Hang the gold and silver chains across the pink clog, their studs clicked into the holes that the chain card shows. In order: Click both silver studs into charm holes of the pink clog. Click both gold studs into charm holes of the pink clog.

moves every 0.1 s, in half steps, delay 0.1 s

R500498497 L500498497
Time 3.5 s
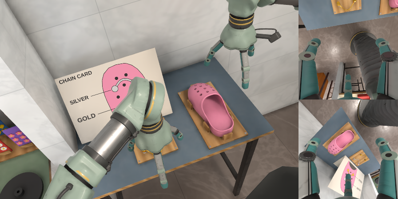C549 R548635394500600500423500436142t500418647i571541647m429541647e615597392 L486652332500600500577500564142t500582647i571459647m429459647e450603273

B503500497
B510500489
R500498500 B520500478
B530500467
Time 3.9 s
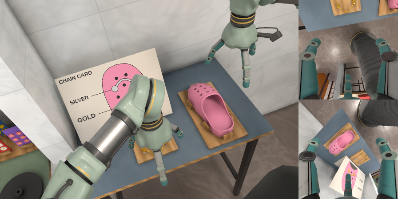C549 R549634395500600500422500437142t500418647i571541647m429541647e615597393 L486652335500600500578500563142t500582647i571459647m429459647e449603276

L498502506 B539500458
B545500452
B549500448
B549499447
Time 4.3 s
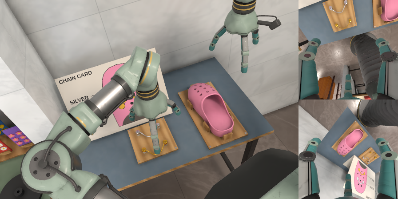C549 R554635413500600500415500448142t500418647i571541647m429541647e620597400 L485652361500600500585500552142t500582647i571459647m429459647e442603302

B548499448
B545499451
B539500457
B531500466
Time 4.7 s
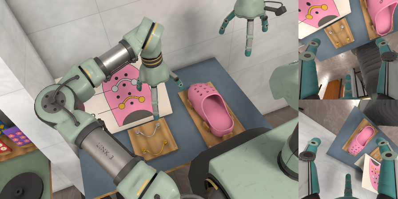C549 R565635430500600500408500461142t500418647i571541647m429541647e628597408 L488652389500600500592500539142t500582647i571459647m429459647e437603338

B522500477
B512500488
hold
hold
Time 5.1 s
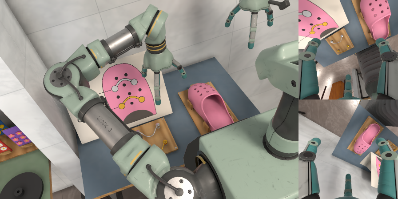C549 R570635437500600500406500466142t500418647i571541647m429541647e633597411 L491652400500600499594500534142t500582647i571459647m429459647e436603356

hold
hold
hold
hold
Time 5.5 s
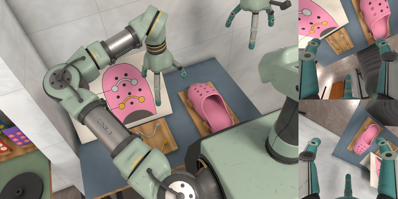C549 R570635436500600500406500466142t500418647i571541647m429541647e632597411 L491652399500600500594500534142t500582647i571459647m429459647e436603356

hold
hold
hold
hold
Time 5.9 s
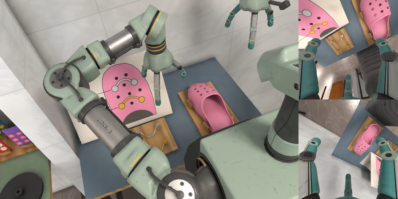C549 R570635436500600500406500466142t500418647i571541647m429541647e632597411 L491652400500600500594500534142t500582647i571459647m429459647e436603356

hold
hold
hold
hold
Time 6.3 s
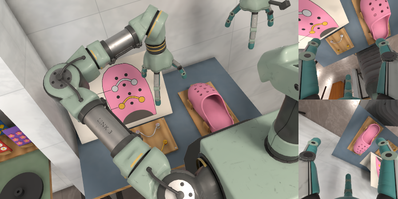C549 R570635436500600500406500466142t500418647i571541647m429541647e632597411 L491652400500600500594500534142t500582647i571459647m429459647e436603356

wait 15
R499498496t500501500i499500500m501500500 Lt500499500i499501500m501501500
R493500494500498500500t500509500i492496500m508496500 L493500496500492500500t500491500i492505500m508505500
R482506490500494500500t500512500i490494500m510494500 L483506493500482500500t500488500i490506500m510506500
R463516483501486502500t500511500i491494500m509494500 L465514490500464500500t500489500i490505500m510505500
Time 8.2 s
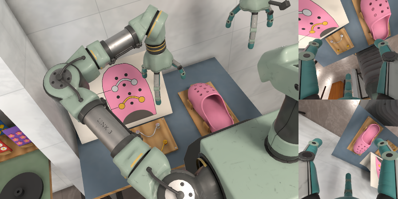C549 R569635436500600500406500466135t500424647i565538647m435538647e632597411 L490652399500600500593500535135t500576647i566462647m434462647e436603356

R445526475501480502500t500507499i491495499m509495499 L450524487500450500500t500492500i491505500m509505500
R426534468501476504500t500506500i491495500m509495500 L434532484500438500500t500494500i490505500m510505500
R413542464501474504500t500505500i491495500m509495500 L422538481500432500500t500495500i491506500m509506500
R404548459501474504500t500506500i490494500m510494500 L413542478500428500500t500494500i491506500m509506500
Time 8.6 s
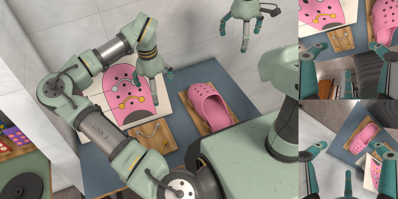C549 R560639432499600500410499456110t500435647i554531647m446531647e627599414 L482656398500600500580500560109t500565647i553469647m447469647e431606352

R398554457501472504500t500507500i490494500m510494500 L408548479500428500500t500493500i490506500m510506500
R395560454501472504500t500508500i490494500m510494500 L408550479500426500500t500492500i490505500m510505500
R391564453500472506500t500508500i490494497m510494497 L410554480500426500500t500492499i490506497m510506497
R391568453500474506500t500508500i490494493m510494493 L416558481501426502500t500492500i490506493m510506493
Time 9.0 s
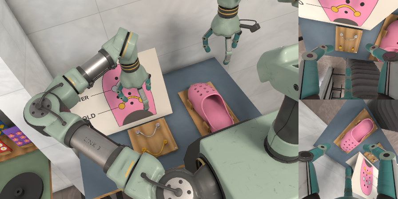C549 R543649426497600500418497443085t500444647i542524647m458524647e616604419 L468664395501600500550500587085t500556647i542476647m458476647e422613343

R390572455500474506500t500508500i490494489m510494489 L422560483499428502500t500492500i490506489m510506489
R394576456501472504500t500509499i490494489m510494489 L431564486499428502500t500490498i489506489m511506489
R398580457501472504500t500512493i490494493m510494493 L439564488500428500500t500488493i490505493m510505493
R404584459501472504500t500512490i491495497m509495497 L453566490502428501500t500488490i491505497m509505497
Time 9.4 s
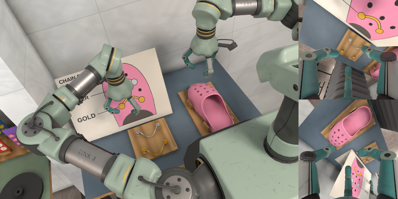C549 R525661419494600500428496431057t500455646i528516635m472516635e600612422 L455675392500600500511500599056t500544645i528484635m472484635e416621335

R409586461500474506500t500512488 L466568494502428501500t500488489
R418588465500474506500t500511492i495498499m505498499 L482570497499428502500t500490492i495503499m504503499
R426590470500472506500t500508496 L496570501499426502500t500492496
R435590472500472506500t500506499 L507568504500426500500t500494499i499501500
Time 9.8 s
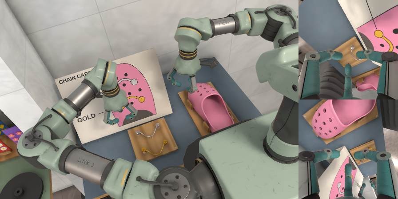C549 R510675413492600499439494421034t500471633i520512633m480512633e586622423 L449686392500600500470500595034t500529633i520488633m480488633e414630331

R443588475500472506500t500505500 L517566507502426501500t500495500m501500500
R450584479503472505500t500496502i499499500m501499500 L525562507500426500500t500504502i499501500
R456582481503474505500t500502500i500499500m500499500 L529558509500428500500t500498500i499500500
R463574485503474505500 L531554509500428500500i500500499
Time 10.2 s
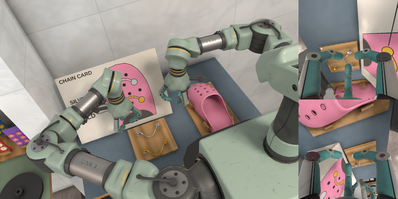C549 R500690409490599497453493412031t500473634i519511632m481511632e577632421 L451697393500600500434500575031t500526634i519489633m481489633e415638332

R469568486500474506500 L531550507500428500500i501500500
R476558489500476506500 L529542507502434501500
R482550490501478504500t500501500 L525534505502444501500
R488538492501484502500 L522524504500460500500
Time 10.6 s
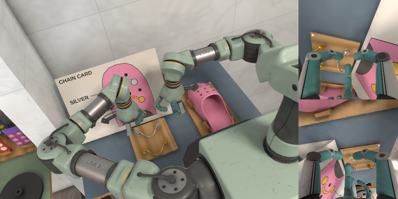C549 R495701407487599496466492406028t500477633i519511632m481511632e572640419 L455706394500600500410500544029t500522633i519489632m481489633e417646335

R491526495 L516516503500476500500
R495514496 L510510501500488500500
hold
hold
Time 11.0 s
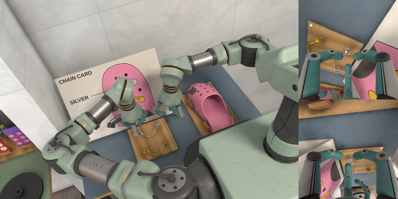C549 R493706407487599496471492404028t500478633i519511632m481511632e570643418 L457709395500600500405500531029t500522633i519489632m481489633e418650336

hold
R502498499
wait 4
R503494497 L505494497
hold
R505494497
L502496499
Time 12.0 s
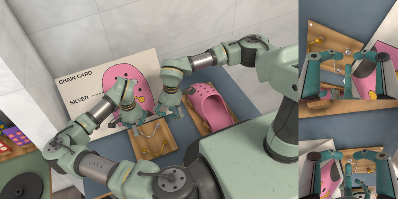C549 R493706407487599496471492404028t500478633i519511632m481511632e570643418 L458709395501600500405500531029t500522633i519489632m481489633e418650336

hold
hold
L502500499499504502500
L502504499499510502500
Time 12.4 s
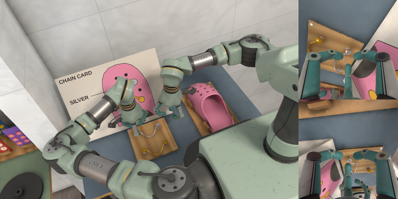C549 R493706407487599496471492404028t500478633i519511632m481511632e570643418 L458709395501600500405500531029t500522633i519489632m481489633e418650336

L502512499499522502500
L502520499500530500500
L502526499500538500500
L504528499500542500500
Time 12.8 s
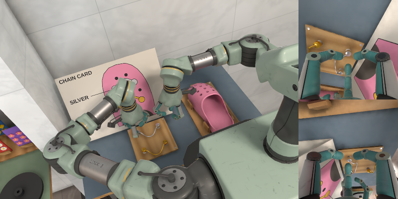C549 R493706407487599496471492404028t500478633i519511632m481511632e570643418 L458711395500600500409500542029t500522633i519489632m481489633e419651337

L504528499500540500500
L504526501500534500500
L502520499500522500500
L502512499499514502500t500496500i496502500m503502500
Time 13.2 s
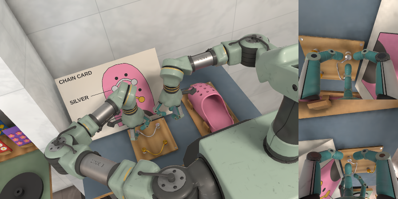C549 R493706407487599496471492404028t500478633i519511632m481511632e570643418 L458716395500600500420500560029t500522633i519489632m481489633e419652337

L502506499m504503500
L502502499t500496500i495502500m504503500
Lt500496500i495502500m504503500
Lt500496500i496502500m504502500
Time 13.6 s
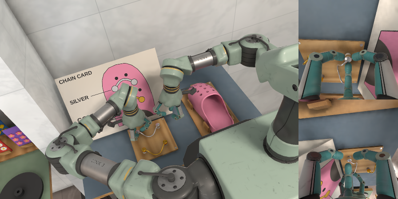C549 R493706407487599496471492404028t500478633i519511632m481511632e570643418 L458718395499600499423500564019t500518633i515491633m485491633e419652337

Lt500496500i496503500m505502500
Lt500501500i500501500m501500500
Lt500495496i491505494m509505494
Lt500488491i483509486m516510486
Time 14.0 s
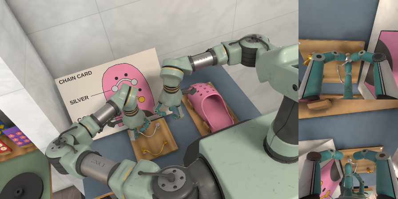C549 R493706407487599496471492404028t500478633i519511632m481511632e570643418 L458718395499600500423500564014t500516633i513493633m487493633e419652337

Lt500483487i478512479m521512479
L502494501t500484488i479512480m521512480
L502490501
L502484499501500498500
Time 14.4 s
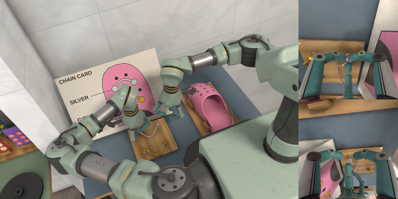C549 R493706407487599496471492404028t500478633i519511632m481511632e570643418 L458718395499600499423500564012t500515632i512493632m488493632e419652337

R501500498 L503480497501500496500
R497500497 L502476492505500491500
R491504495501500498500 L504478487508500481500
R486506492501500496500 L504482478510500472500
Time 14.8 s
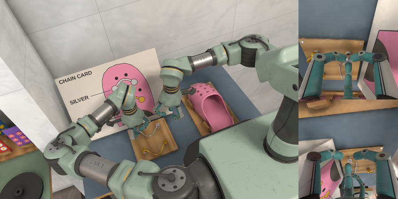C549 R493706406487599496471492404028t500478633i519511632m481511632e570643418 L458715395502600501423501564012t500515632i512493632m488493632e419652336

R482510490502500494500 L505488475511498464500
R480510490502500492500 L506492473512498460500
R479510492 L506494473514500458500
R479510492504500495500 L506494473514500458500
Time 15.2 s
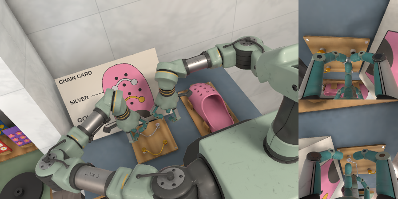C549 R489708405491599497471494404028t500478633i519511632m481511632e566643417 L459714391522597507424513564012t500515632i512493632m488493632e415654326

R479510492504500495500 L505494475514500460500
R476512489502498492500 L504494478513500464500
R470510487503498490500 L503496482510500474500
R465508485503498490500 L503496488507500483500
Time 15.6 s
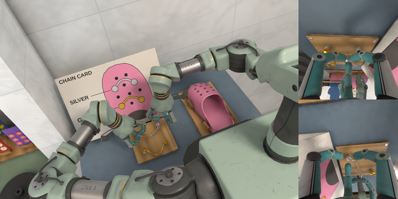C549 R486710404494600498471496404028t500478633i519511632m481511632e560643414 L461713388542590514428524565012t500515632i511493632m488493632e412657314

R466506488504500493500
R474504490504500495500
R485502494
R493498496501500498500
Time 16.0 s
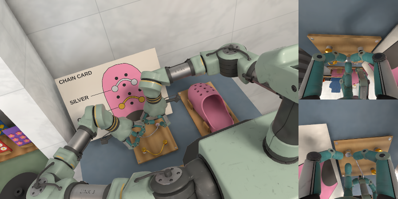C549 R480712402499600500472499404028t500478633i519511632m481511632e551643409 L461713387547587516429526566012t500515632i511493632m488493632e412658310

hold
hold
hold
hold
R502504499
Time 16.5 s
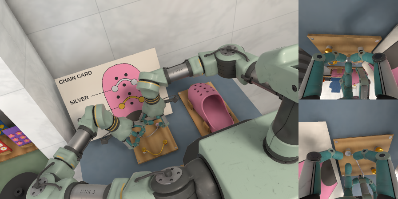C549 R479712402500600500472499404028t500478633i519511632m481511632e549643408 L461713387547587516429526566012t500515632i511493632m488493632e412658310

R502512499
R502524499
R502530499502500499500
R502526499
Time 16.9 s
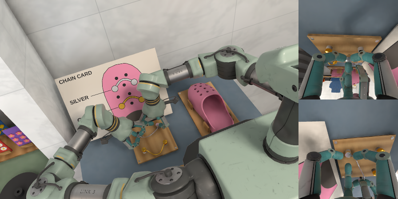C549 R479714402500600500472499404028t500478633i519511632m481511632e549644408 L461713387547587516429526566012t500515632i511493632m488493632e412658310

R502518499t500504500i497498500m503498500
R502510499500500500500t500505500i496498500m504498500
Rt500505500i496498500m504498500
Rt500504500i496498500m504498500
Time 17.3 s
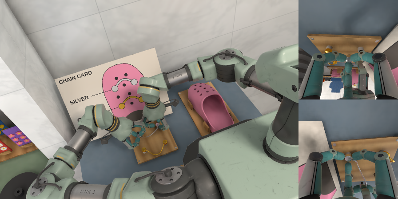C549 R479718402500600500472500404021t500482633i516509632m484509632e549646407 L461713387547587516429526566012t500515632i511493632m488493632e412658310

Rt500504500i496498500m504498500
Rt500504500i496498500m504498500
Rt500499500i501500500m502499500
Rt500506496i491495494m509495494
Rt500514490i482490486m517490486
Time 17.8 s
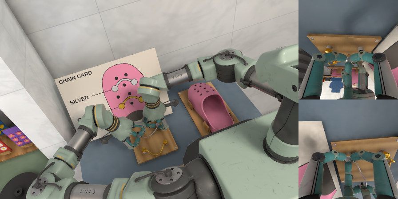C549 R479718402500600500472500404014t500485633i513508633m487507633e549647407 L461713387547587516429526566012t500515632i511493632m488493632e412658310

Ri481490485m517490485
R502494499i483490487m516491487
R502490499
R504482499 L502494499
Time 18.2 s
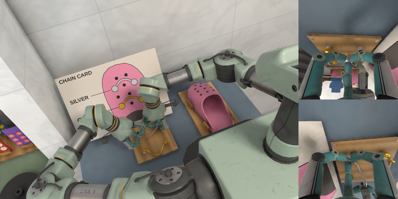C549 R479718402500600500472500404012t500486633i512507632m488507632e549647407 L461713387547587516429526566012t500515632i511493632m488493632e412658310

R510464503498502501500 L509482505498500499500
R518444510495502503500 L517466511496500501500
R531416522491504503500 L533436522494502500500
R547396531484506506500 L545412532489502501500
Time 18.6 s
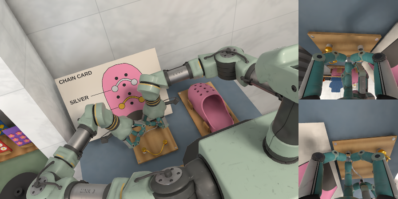C549 R480714403500600499471499404012t500486633i512507633m488507632e550644408 L462711387547587515429527565012t500515632i511493632m488493632e412657312

R558384538479508506500 L556396542487504502500
R568386545477510508500t500514490i482489485m518490485 L565394548485504502500
R578404552477510508500t500515489i480488483m520489483 L577408558484504504500
R590426562477510508500t500516488i479488482m520488482e597484539 L588426568482504503500
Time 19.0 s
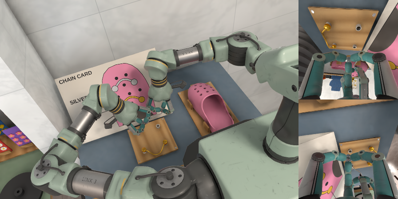C549 R488697408496599490467489406012t500486633i512507633m488507632e561635415 L469697393547588508430531565012t500515632i511493632m488493632e414653324

R602450570475510507500t500518486i477487479m522487479 L602448578482504503500
R613464577475510507500 L610464585483504501500
R618474579472510508500 L616472589483504501500
R618478581474510509500 L616476587482504503500
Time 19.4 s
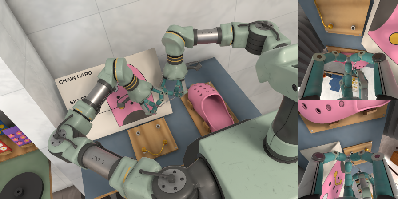C549 R503687419491597477463475411012t500487633i512508633m488507633e578633421 L484687405545589499431536563012t500515632i511493632m488493632e423648346

R613484575475510507500 L613480584482504503500
R608490572477510508500 L606488579484502504500
R596506564479508506500 L594500570487502502500
R583522556484508506500 L582512560491502502500
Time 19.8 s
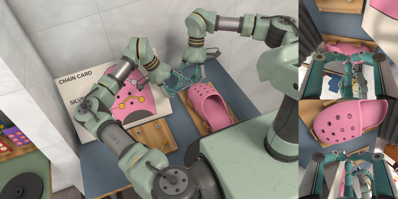C549 R521684431485592464459461418012t500487633i512508633m488507633e595633424 L502684419544589488432542560012t500515632i511493632m488493632e441643366

R570536546486506504500 L570524552494502500500
R559540539489504503500 L560528545494502500500t500485489i480513480m521513480
R547534531491504502500 L544524534
R534524520 L533518522498500501500
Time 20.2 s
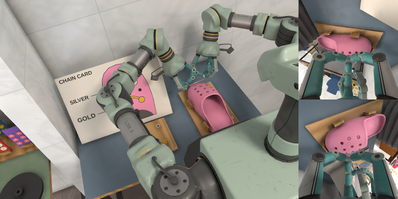C549 R534689440480588456458452423012t500487633i512508633m488507633e603636424 L515687429543588483433545559012t500515632i512493632m488494632e456642377

R520514510
L508502502
hold
hold
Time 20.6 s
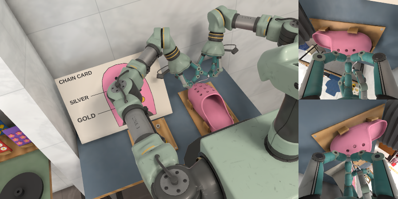C549 R538692443479587454457450425012t500487633i512508633m488507633e604638424 L519690432543588481433545559012t500515632i512494632m488494632e462642380

hold
hold
hold
R497496495 L497498495
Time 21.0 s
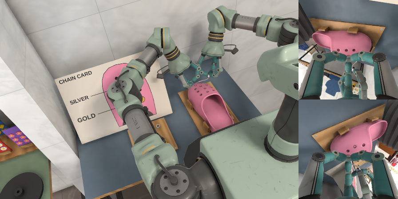C549 R538693443480587454457450425012t500487633i512508633m488507633e604638424 L519690432543588481433545559012t500515632i512494632m488494632e462642380

R495496494
hold
hold
hold
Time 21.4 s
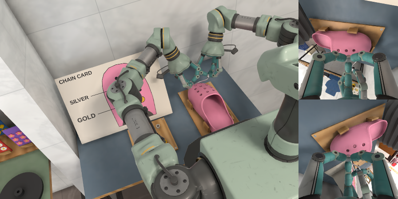C549 R538692443480587454457450425012t500487633i512508633m488507633e604638424 L519690432543588482432545558012t500515632i512494632m488494632e462642379

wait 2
R498506493499500502500
R497514491499498502500
R494524486
R492526485499498502500
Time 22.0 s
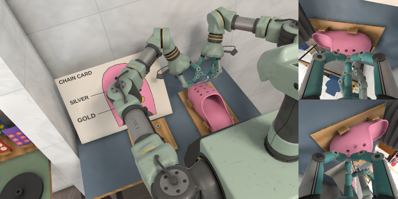C549 R537694442479586454458450425012t500487633i512508633m488507633e604639424 L519690432543588481432545558012t500515632i512494632m488494632e462642379

R492526485
R494522486
R494518486
R496518486
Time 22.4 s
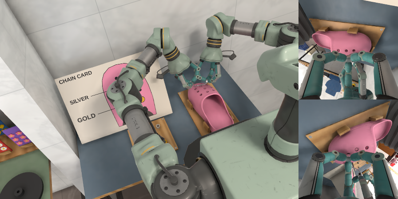C549 R536698441479586454459449424012t500487633i512508633m488507633e604642424 L519690432543588481432545558012t500515632i512494632m488494632e462642379

R496518486
R496518486
R494520484
R494520486
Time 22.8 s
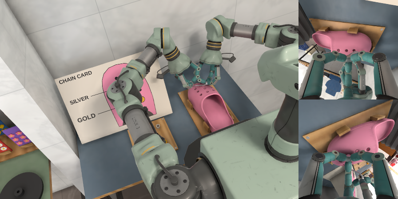C549 R535700440478586454459449424012t500487632i512508632m488507632e604643424 L519690432543588482432545559012t500515632i512494632m488494632e462642379

R495516488
R498508491
R499502496
R501496498
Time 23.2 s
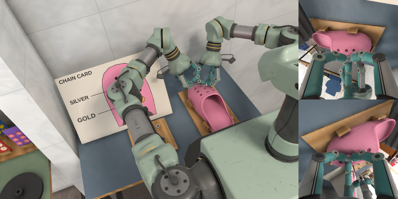C549 R535701439478586454459449424012t500487632i512508632m488507632e604644423 L519690432543588481433545559012t500515632i512494632m488494632e462642380

hold
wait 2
R501494498t500513490i482489485m518490485
R502492499t500505497i493496496m507496496
R502492501t500499500i501500500m499500500
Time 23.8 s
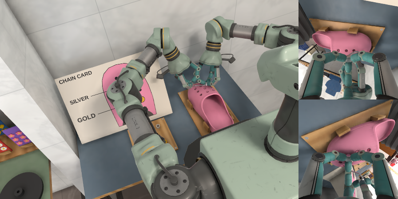C549 R535701439479586454459449424012t500486633i512508633m488507633e604644424 L519690432543588481432545558012t500515632i512494632m488494632e462642379

Rt500498500i502501500m498501500 Lm520514480
R501494498t500496500i503502500m497502500
Rt500496500i504502500m496503500
R501494498t500494500i505503500m494504500
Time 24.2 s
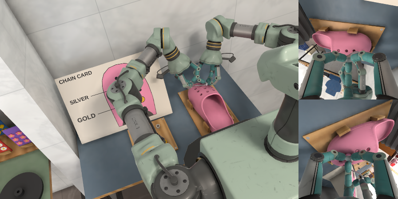C549 R536700440479586454459449425017t500483633i514509633m486508633e604643424 L519690432543588481432545558012t500515632i511494632m488494632e462642379

R502490501m496503500
R510478509
R520466516
R541454529 L501498498498500499500
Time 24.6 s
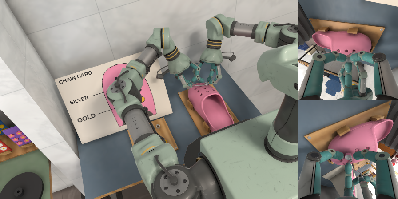C549 R536699441479586454459449424027t500478633i519511633m481511633e604642424 L519690432543588481433545558012t500515632i511494632m488494632e462642379

R556448537 L501500498498496499500
R554454535 L503512503493488502500
R541468523 L506524508490478505500
R522482511 L511534512486472506500
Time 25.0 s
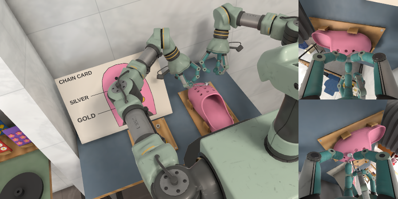C549 R544691447479586454459449425028t500478633i519511633m481511633e607637424 L519691432543588481430546555012t500515632i511494632m488494632e462643380

R510490503 L511538512486472506500
L513534506488478505500
R501496496 L510526501
L510520495
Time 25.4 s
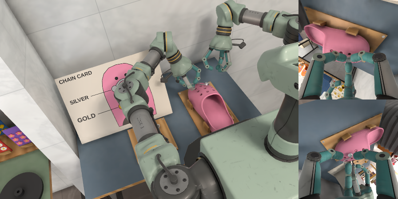C549 R546690448479586454459449425028t500478633i519511633m481511633e608635424 L521697435543588480422547541012t500515632i511494632m488494632e467646381

L509518492
L509520490
L511520491
L511522491
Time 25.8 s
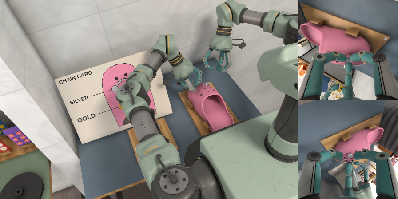C549 R546690448479586454459449424028t500478633i519511633m481511633e608635424 L522700434543588481421547540012t500515632i511494632m487494632e468648381

L511522491e515524500
L509518492
L504508495t500483488i479512481m522511481
L501502496
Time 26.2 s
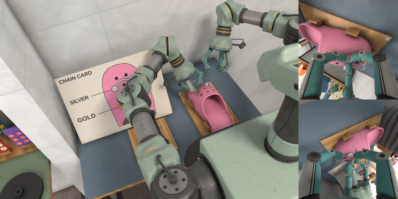C549 R546690448479586454458449424028t500478633i519511633m481511633e608635424 L523701434543588481421547540012t500515632i511494632m487494632e468650381

L499498498
hold
L499498496
L499498496
hold
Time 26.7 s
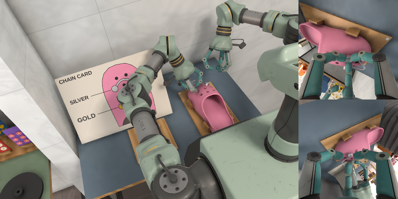C549 R546690448479586454459449425028t500478633i519511633m481511633e608635424 L523701434543588480421547539012t500515632i511493632m487494632e469650381

hold
L499496496t500484489i480511483m520510483
L497496497t500493494i490506491m511505491
L497494497t500503500i503498499m498498499
Lt500507500i508496500m493495500
L497492497t500508501i509495501m492494501
hold
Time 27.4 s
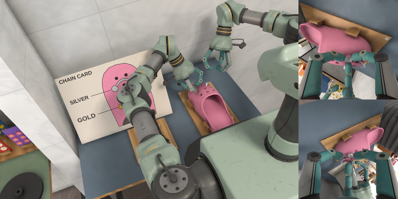C549 R546690448479586454459449425028t500478633i519511633m481511633e608635424 L523701434543588480421547540021t500520632i516491631m484491632e468649381

Lt500501501i502499501m498499501
L497492497
R498496493 L493484496t500499500
R493492488502498499500 L486470492501500502500m501500500
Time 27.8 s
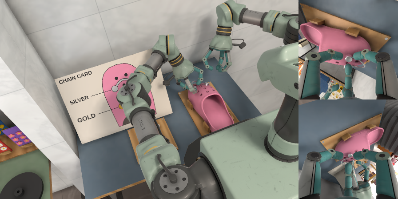C549 R546690448479586454459449425028t500478633i519511633m481511633e608635424 L522700434543588480421547540029t500522633i520489633m480489633e468649381

R483482474506498500500 L473450477505502506500
R471472458513496500500 L459432463505504510500
R456468437517494499500 L444424442509508513500
R445468419520494497500 L433430424509510517500
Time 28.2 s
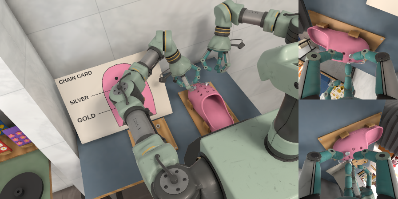C549 R544688444480588457459452422028t500478633i519511633m481511633e610634424 L518692431540590482420543542028t500522633i519489633m481489633e463645380

R434480405521492498500 L423452408511512520500
R426490397523492499500 L413476399511512520500
R422502391523492499500 L409496394511512520500
R420506389523492501500e451522502 L407504391511510520500
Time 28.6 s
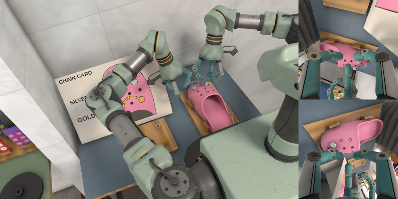C549 R533685430483593467462463415028t500478633i519511633m481511633e610634424 L505685417529595486419532549028t500522633i519489633m481489633e447639372

R421510387523492501500 L407508391511510520500
R421510387523492501500 L408510389511512520500
R423512387523492499500 L409512392510512522500
R426514392521492498500 L410516394510512522500
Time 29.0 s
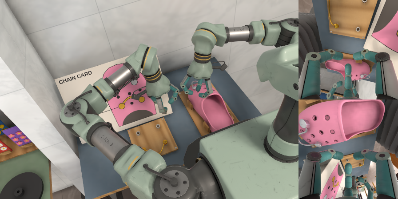C549 R520687412485597479466475409028t500478633i519511633m481511633e601636424 L489687400517598491419519556028t500522633i519489633m481489633e431638358

R432524400519492499500 L420526403509510519500
R440534413517494499500 L429540414508508515500
R451550427513494500500 L442556428507506512500
R460560438511496499500 L451570440505506510500
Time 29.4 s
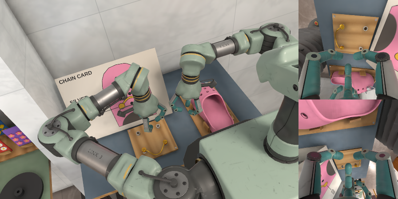C549 R509692397486599489470486406028t500478633i519511633m481511633e586637423 L475692385507600497421507561028t500522633i519489633m481489633e420637343

R464566445508496500500 L457578448504504507500
R469568449508498500500 L462578451504504507500
R473558457 L467566457
R479546467506498502500 L475552465503502505500
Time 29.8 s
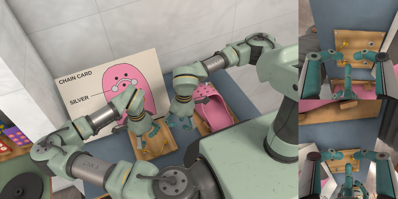C549 R502703388487599494471491405028t500478633i519511633m481511633e575643420 L468705377502600499422502563028t500522633i519489633m481489633e415643332

R487528480504498501500 L485532479
hold
L499504496
hold
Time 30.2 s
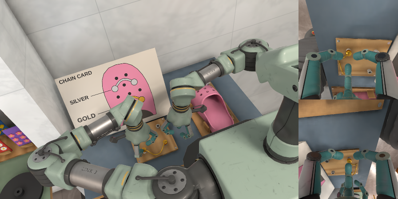C549 R500708385487599496472492404028t500478633i519511633m481511633e571647418 L465711373501600500423501563028t500522633i519489633m481489633e413646326

hold
hold
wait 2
R504498499 L506496502
R506498500
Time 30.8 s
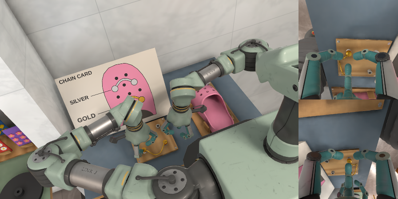C549 R500708385487599496472492404028t500478633i519511633m481511633e571648418 L465711373501600500423501563028t500522633i519489633m481489633e413646326

hold
hold
L502498499
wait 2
L502506499
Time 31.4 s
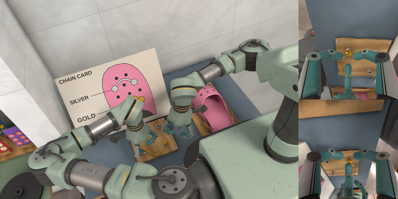C549 R500708385487599496472492404028t500478633i519511633m481511633e571648418 L465711374501600500423501563028t500522633i519489633m481489633e413646326

L502514499499502502500
L502526499
L502534501
L502532499
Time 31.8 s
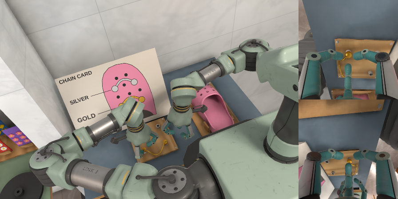C549 R500708385487599496472492404028t500478633i519511633m481511633e571648418 L465714374500600500423500564028t500522633i519489633m481489633e414647327

L502524499t500496500i496502500m504502500
L502514499502500501500t500495500m504503500
Li495503500m505503500
L502502499t500496500i495503500m505503500
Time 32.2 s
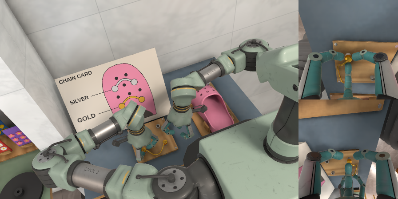C549 R500708385487599496472492404028t500478633i519511633m481511633e571648418 L465718374500600500423500564021t500518633i516491633m484491633e414650327

Lt500496500i495503500m505503500
L502498499t500496500i495503500m505503500
Lt500498497i495503496m505503496
Lt500492493i487507489m513508489
Lt500485488i480511480m520511480
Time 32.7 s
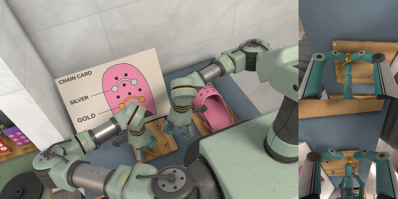C549 R500708385487599496472492404028t500478633i519511633m481511633e571648418 L465718374500600500423500564013t500515633i513493634m488493634e414650327

L502496499t500484488i479512480m521512480
L502494499
L502490499
L502486499
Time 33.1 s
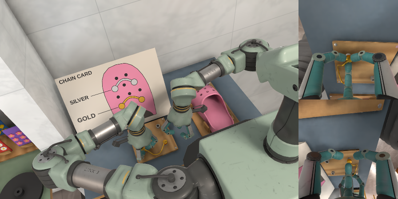C549 R500708385487599496472492404028t500478633i519511633m481511633e571648418 L465718374500600500423500564012t500515632i512493632m488494632e414650327

R501498498 L503478497501500496500
R497498497501500498500 L504474493502500492500
R491500495501500496500 L504476487506500481500
R485502494 L504482480510500474500
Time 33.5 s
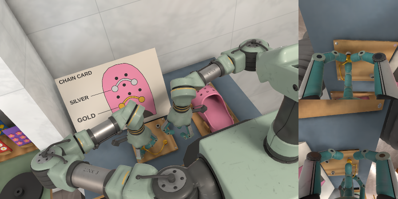C549 R500708385487599496472492404028t500478633i519511633m481511633e571648418 L465716373502600501423501564012t500515632i512493632m488494632e414649325

R481504492502500494500 L503490476513500464500
R479504492502500494500 L504494472514500460500
R478504491502500492500 L506494473514500458500
R478504491 L506494473514500458500
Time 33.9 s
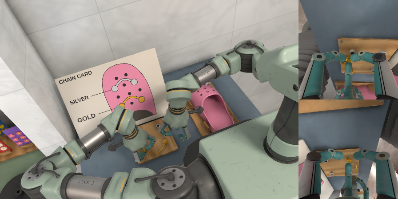C549 R497709384490599497472494404028t500478633i519511633m481511633e566647416 L466714370519598506424510564012t500515632i512493632m488494632e410649313

R478506491502500492500 L505494475514500460500
R476506491502502492500 L504494478513500464500
R470506487503500490500 L505496485510500474500
R465506485505500491500 L503496488505500483500
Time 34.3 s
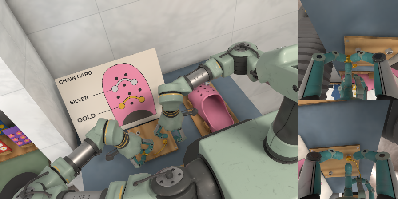C549 R493710383494600498472496404028t500478633i519511633m481511633e560646414 L467713366540591513428522566012t500515632i512493632m488494632e409649299

R466506488504500493500 L502496494503500490500
R472504490504500495500
R483502493
R493500496501500498500
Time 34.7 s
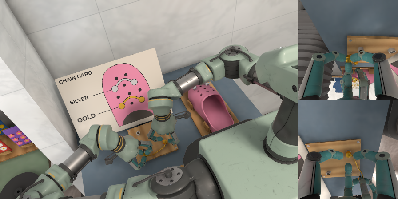C549 R488711381499600500472499404028t500478633i519511633m481511633e553645409 L468713365547587515430526566012t500515632i512493632m488494632e409648295

hold
hold
hold
hold
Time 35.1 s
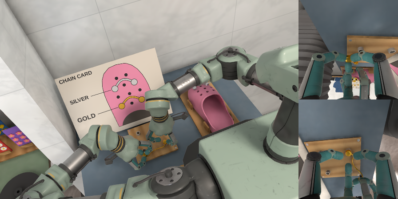C549 R486712381500600500471500404028t500478633i519511633m481511633e551645408 L468713365547587516430526566012t500515632i512493632m488494632e409648294

hold
hold
hold
hold
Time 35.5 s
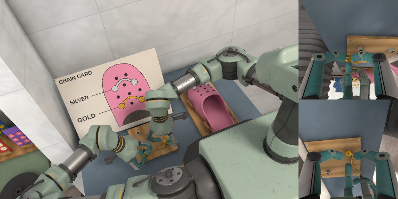C549 R486712381500600500471500404028t500478633i519511633m481511633e551645408 L468713365547587516430526566012t500515632i512493632m488494632e409648294

R502496499
hold
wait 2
R502504499
R502512499
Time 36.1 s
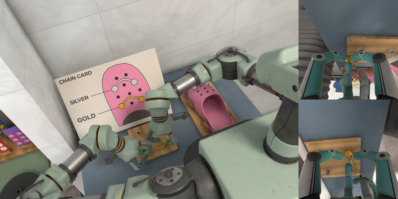C549 R486712381500600500472500404028t500478633i519511633m481511633e551645408 L468713365547587515430526566012t500515632i512493632m488494632e409648294

R502524499
R502530499
R502526499
R502518499t500505500i496497500m504497500
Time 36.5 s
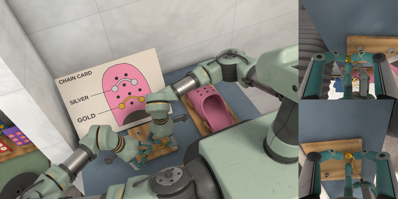C549 R486716381500600500471500404028t500478633i519511633m481511633e551647408 L468713365547587515430526566012t500515632i512493632m488494632e409648294

R502510499t500506500
R502506499i495497500m505497500
Rt500504500i495497500m505497500
Rt500504500i495497500m505497500
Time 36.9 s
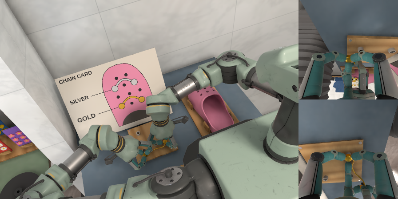C549 R486718381500600500472500404017t500484633i514508633m486508633e551649408 L468713365547587515430526566012t500515632i512493632m488494632e409648294

Rt500501500i497499500m505497500
Rt500505496i491495493m508495493
Rt500511491i483490485m516491485
R502498499t500514489i480489482m519490482
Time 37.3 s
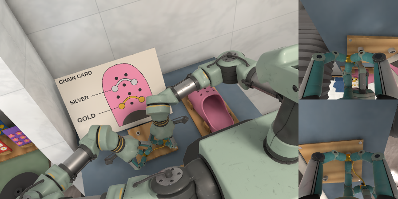C549 R486718381500600500472500404012t500486633i512507633m488506633e551649408 L468713365547587516430526566012t500515632i512493632m488494632e409648294

R502496499t500511492i484491487m516492487 Lt500485490i479513480
R502494499
R502490499
R504482499 L504496499
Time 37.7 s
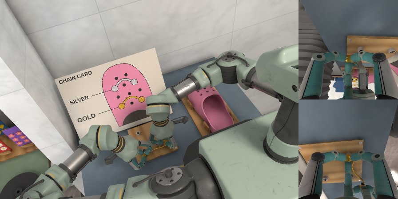C549 R486718381500600500472500404012t500486632i512507633m488506633e551649408 L468713365547587515430526566012t500515632i512493632m488494632e409648294

R509464505499500502500 L509484505
R517444511496502505500 L517466513498500499500
R532418524491504508500 L530438526496500501500
R545398536487508509500 L543414538494502500500
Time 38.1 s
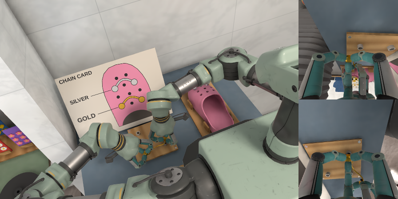C549 R488712382499600499471498404012t500486632i512507633m488506633e552647409 L469710366547587515430527566012t500515632i512493632m488494632e409648295

R557386546484508512500 L554396549494502500500
R564386552483510514500 L561394556492502500500
R575404562481510513500t500512491i482489484m518490484 L570408565492502500500
R587424572481510513500t500514490i480488482m520489482 L580428574492502500500
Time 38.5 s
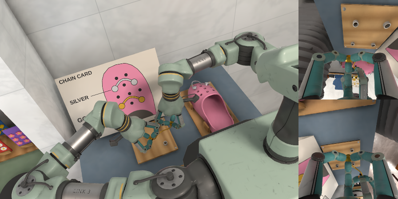C549 R496695389492599491467488406012t500486632i512507633m488506633e565639417 L477695374548587511430529566012t500515632i512493632m488494632e409647308

R599448582479510515500t500515488i478487479m521488479 L591448586492502500500
R607464590479512515500t500514489i480488481m520489481 L599464594490502499500
R612474592479512515500t500511492i484490486m516492486 L606472600490502499500
R614478594481512515500 L606476600492502498500
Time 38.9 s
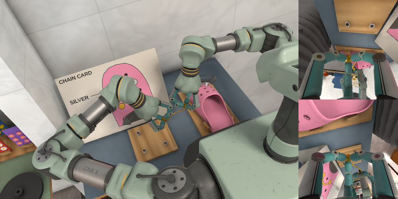C549 R511686402483597480463475411012t500486632i512507633m488506633e588638423 L491687388548588506431533565012t500515632i512494632m488494632e415647331

R611482591481510515500 L604480598492502498500
R607486588481510515500 L600484592494502498500
R597496579483510514500 L591492586494502500500
R587508572486508511500 L582500576494502500500
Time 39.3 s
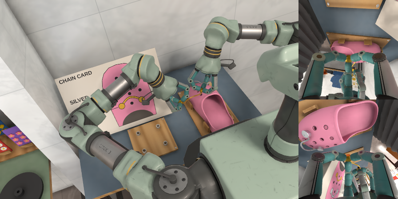C549 R529684417473592471460462416012t500486632i512507633m488506633e611640423 L508684404549587501433537564012t500515632i512494632m488494632e428646353

R575520562487506509500 L570508567
R564524552489506507500 L559514555496500499500
R549522540 L546514543
R534516527497504503500 L531510528
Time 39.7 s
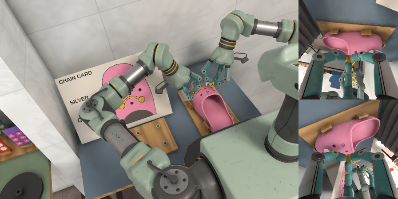C549 R541687428467588466459454421012t500486632i512507633m488506633e624642421 L519685415549587497433539563012t500515632i512494632m488494632e441646366

R519508514 L518504516500500500500
R509502505
R502498499500500500500
L499498498
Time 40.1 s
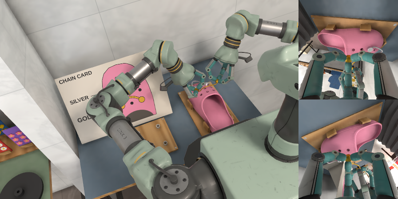C549 R544688430466587465459453422012t500486632i512507633m488506633e628643420 L523687418549587497433540563012t500515632i512494632m488494632e446646370

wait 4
R495496496 L497498495
hold
hold
hold
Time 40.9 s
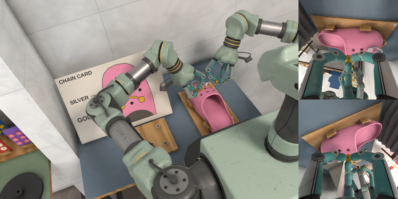C549 R544688430466587465459453422012t500486632i512507633m488506633e627643420 L522687418549587497433539563012t500515632i512494632m488494632e446646369

hold
R497506495
R494516492
R489528486500498500500
R488532486
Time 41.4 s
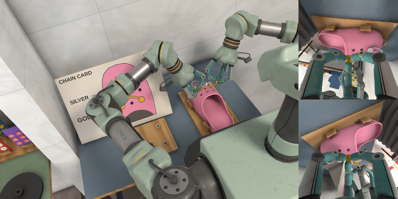C549 R544689430466587465459453422012t500486632i512507633m488506633e627644420 L522687418549587497433540563012t500515632i512494632m488494632e445646369

R488528486
R489524488
R491520489
R491518487
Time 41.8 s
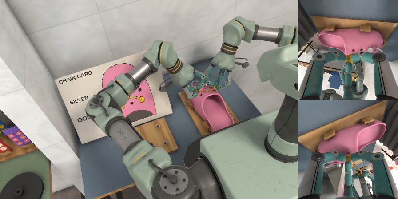C549 R542694428466587465460453422012t500486632i512507633m488506633e626647420 L522687418549587497433540563012t500515632i512494632m488494632e445646369

R491518487
R491522489t500512492i482488484m518491485
R489524488t500513491i480487482m520490483
R489522488498500499500t500515489i478486479m521488480
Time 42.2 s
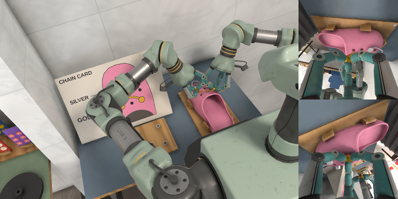C549 R541697427466587465460453422012t500486632i513507632m488507632e625649419 L523687418549587497433539563012t500515632i512494632m488494632e445646369

R493516489
R496510493i478488480
R499506496t500515489
R501500498
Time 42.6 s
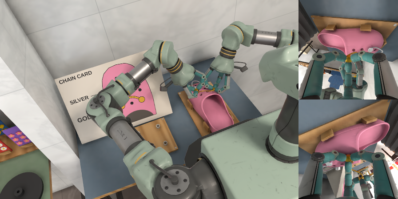C549 R541697427465587465460452422012t500486631i513507632m488507632e625649419 L523687418549587497433539563012t500515632i512494632m488494632e446646369

hold
hold
L499496498
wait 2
R501498498t500508494i487493491m512493491
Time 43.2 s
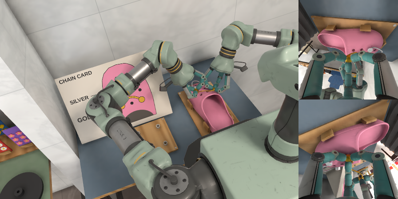C549 R541697427466587464460452422012t500486632i513507632m488507632e625649419 L522687418549587497433539563012t500515632i512494632m488494632e445646369

R501496498t500500499i499500500m501500500
Rt500498500i501501500m499501500
R501496498t500497500i502501500m498501500
R501496498t500496500i503502500m497502500
R501494498t500495500i505503500m494503500
R501492498t500496501
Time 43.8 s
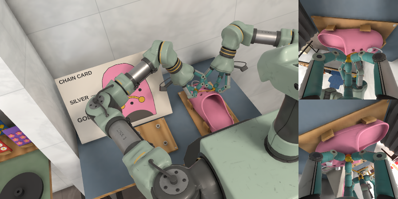C549 R541697427466587464460452422019t500482632i516509633m486509632e625649419 L522687418549587497433540563012t500515632i512494632m488494632e445646369

R504490501t500497501
R512478508
R526466516
R548452527 L501498498
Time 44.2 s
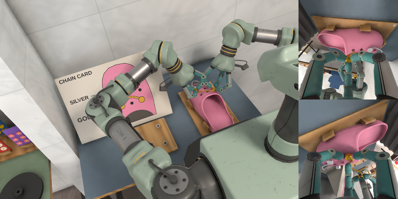C549 R542695428466587464460452422027t500478633i519511633m481511633e626648419 L522687418549587497433540563012t500515632i512494632m488494632e445646369

R566448532 L502502501498498499500
R560456528 L507512506494488500500
R544468519 L511522514489480501500
R522482509 L515532519485472500500
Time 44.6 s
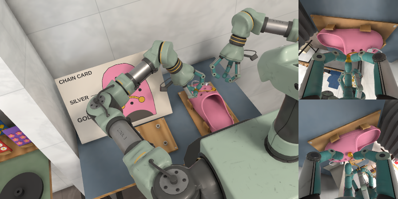C549 R551688433466587464460452422028t500478633i519511633m481511633e631643418 L523688419549587497431541560012t500515632i512494632m488494632e446647370

L515534519485472500500
L514532515487478500500
L513526506
L512520502
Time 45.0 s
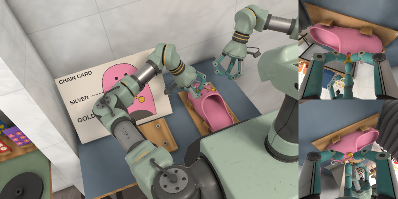C549 R553687434466587464460452422028t500478633i519511633m481511633e633641418 L525694422549587497424545547012t500515632i512494632m488494632e449650371

L511518497500498500500
L511520497
L511520497
L513520498
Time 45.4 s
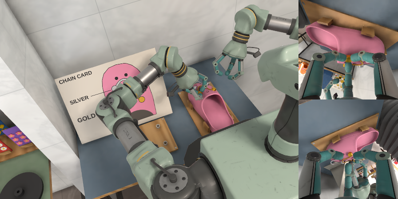C549 R553687434466587464460452422028t500478633i519511633m481511633e633641418 L527696422549587497423545545012t500515632i512494632m488494632e451652372

L513520498
L511516497t500483488i477512480m522513480
L507510498
L501502496
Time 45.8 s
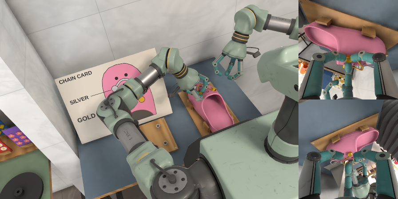C549 R553687434466587464460452422028t500478633i519511633m481511633e633641418 L528698422549587498423545545012t500515632i512493632m488493632e452653372

R502498499 L499498498
L499496498
hold
hold
hold
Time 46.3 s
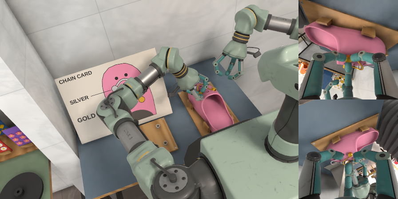C549 R553687434466587464460452422028t500478633i519511633m481511633e633641418 L528697423549587497423545545012t500515632i512493632m488493632e452653372

L499496498
L499494498t500488492i483509486m516509486
Lt500499497i496502495m503502495
L497492497t500507501i506496500m494496500
Lt500508501i507495500m492495500
Lt500507501i508495501m492495501
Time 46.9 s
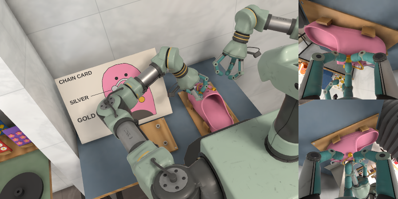C549 R553687434466587464460452422028t500478633i519511633m481511633e633641418 L527697423549587497423545545015t500517631i513493631m487493631e451653372

Lt500503500i504498501m496498501
L499496498t500499500i501500501
R499496498 L495488496t500499500
R499492496t500496500i503502500m497502500 L489478495t500504500i503498500m497498500
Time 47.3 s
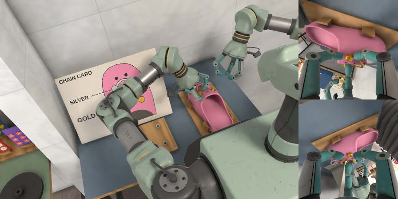C549 R553687434466587464460452422028t500478633i519511633m481511633e633641418 L527697422549587497423545545030t500523633i520489633m480489633e451652372

R503480490t500491501i507504500m493504500 L477458487t500508500i506496500m494496500
R509464484t500492500 L465436477
R516444475t500496500 L454414465m496498500
R519428470 L449398455
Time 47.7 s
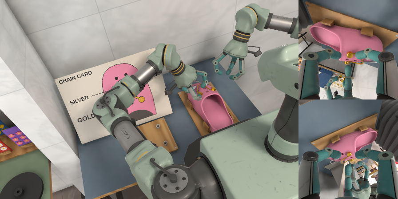C549 R554685433466587464460452422041t500471633i524514633m476514633e634640418 L524692421549587497423545545041t500529633i524486633m476486633e448649371

R522420467 L446394451
R520422466 L448396449
R519436472 L456414458
R513452479500498500500 L468436468
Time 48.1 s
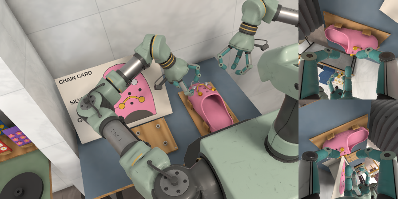C549 R557673429466587465459452422044t500470633i526515633m474515633e638635416 L516675414549587498423545545044t500530633i526485633m474485633e440640366

R508472488 L480464482
L491482489
hold
hold
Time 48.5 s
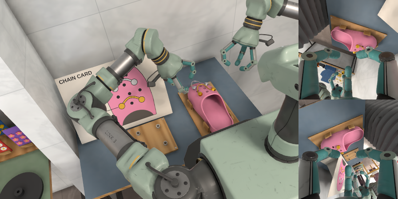C549 R559667427466587464460452422044t500470633i526515633m474515633e640632416 L512668411549587497423545545044t500530633i526485633m474485633e436636363

hold
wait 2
L501498498500498500500
hold
hold
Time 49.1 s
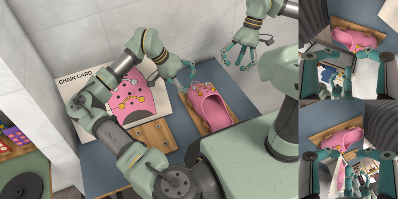C549 R559667427466587464460452422044t500470633i526515633m474515633e640632416 L512667410549587497423545545044t500530633i526485633m474485633e436635363

hold
hold
hold
hold
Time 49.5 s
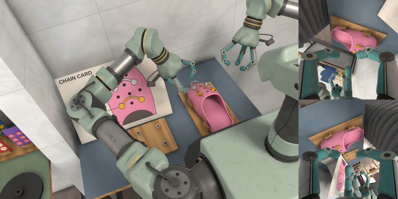C549 R559667427466587464460452422044t500470633i526515633m474515633e640632416 L512667411549587497423545545044t500530633i526485633m474485633e436635363

hold
L499498498
hold
hold
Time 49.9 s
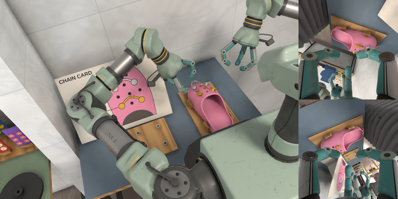C549 R559667427466587464460452422044t500470633i526515633m474515633e640632416 L512667411549587497423545545044t500530633i526485633m474485633e436635363

done
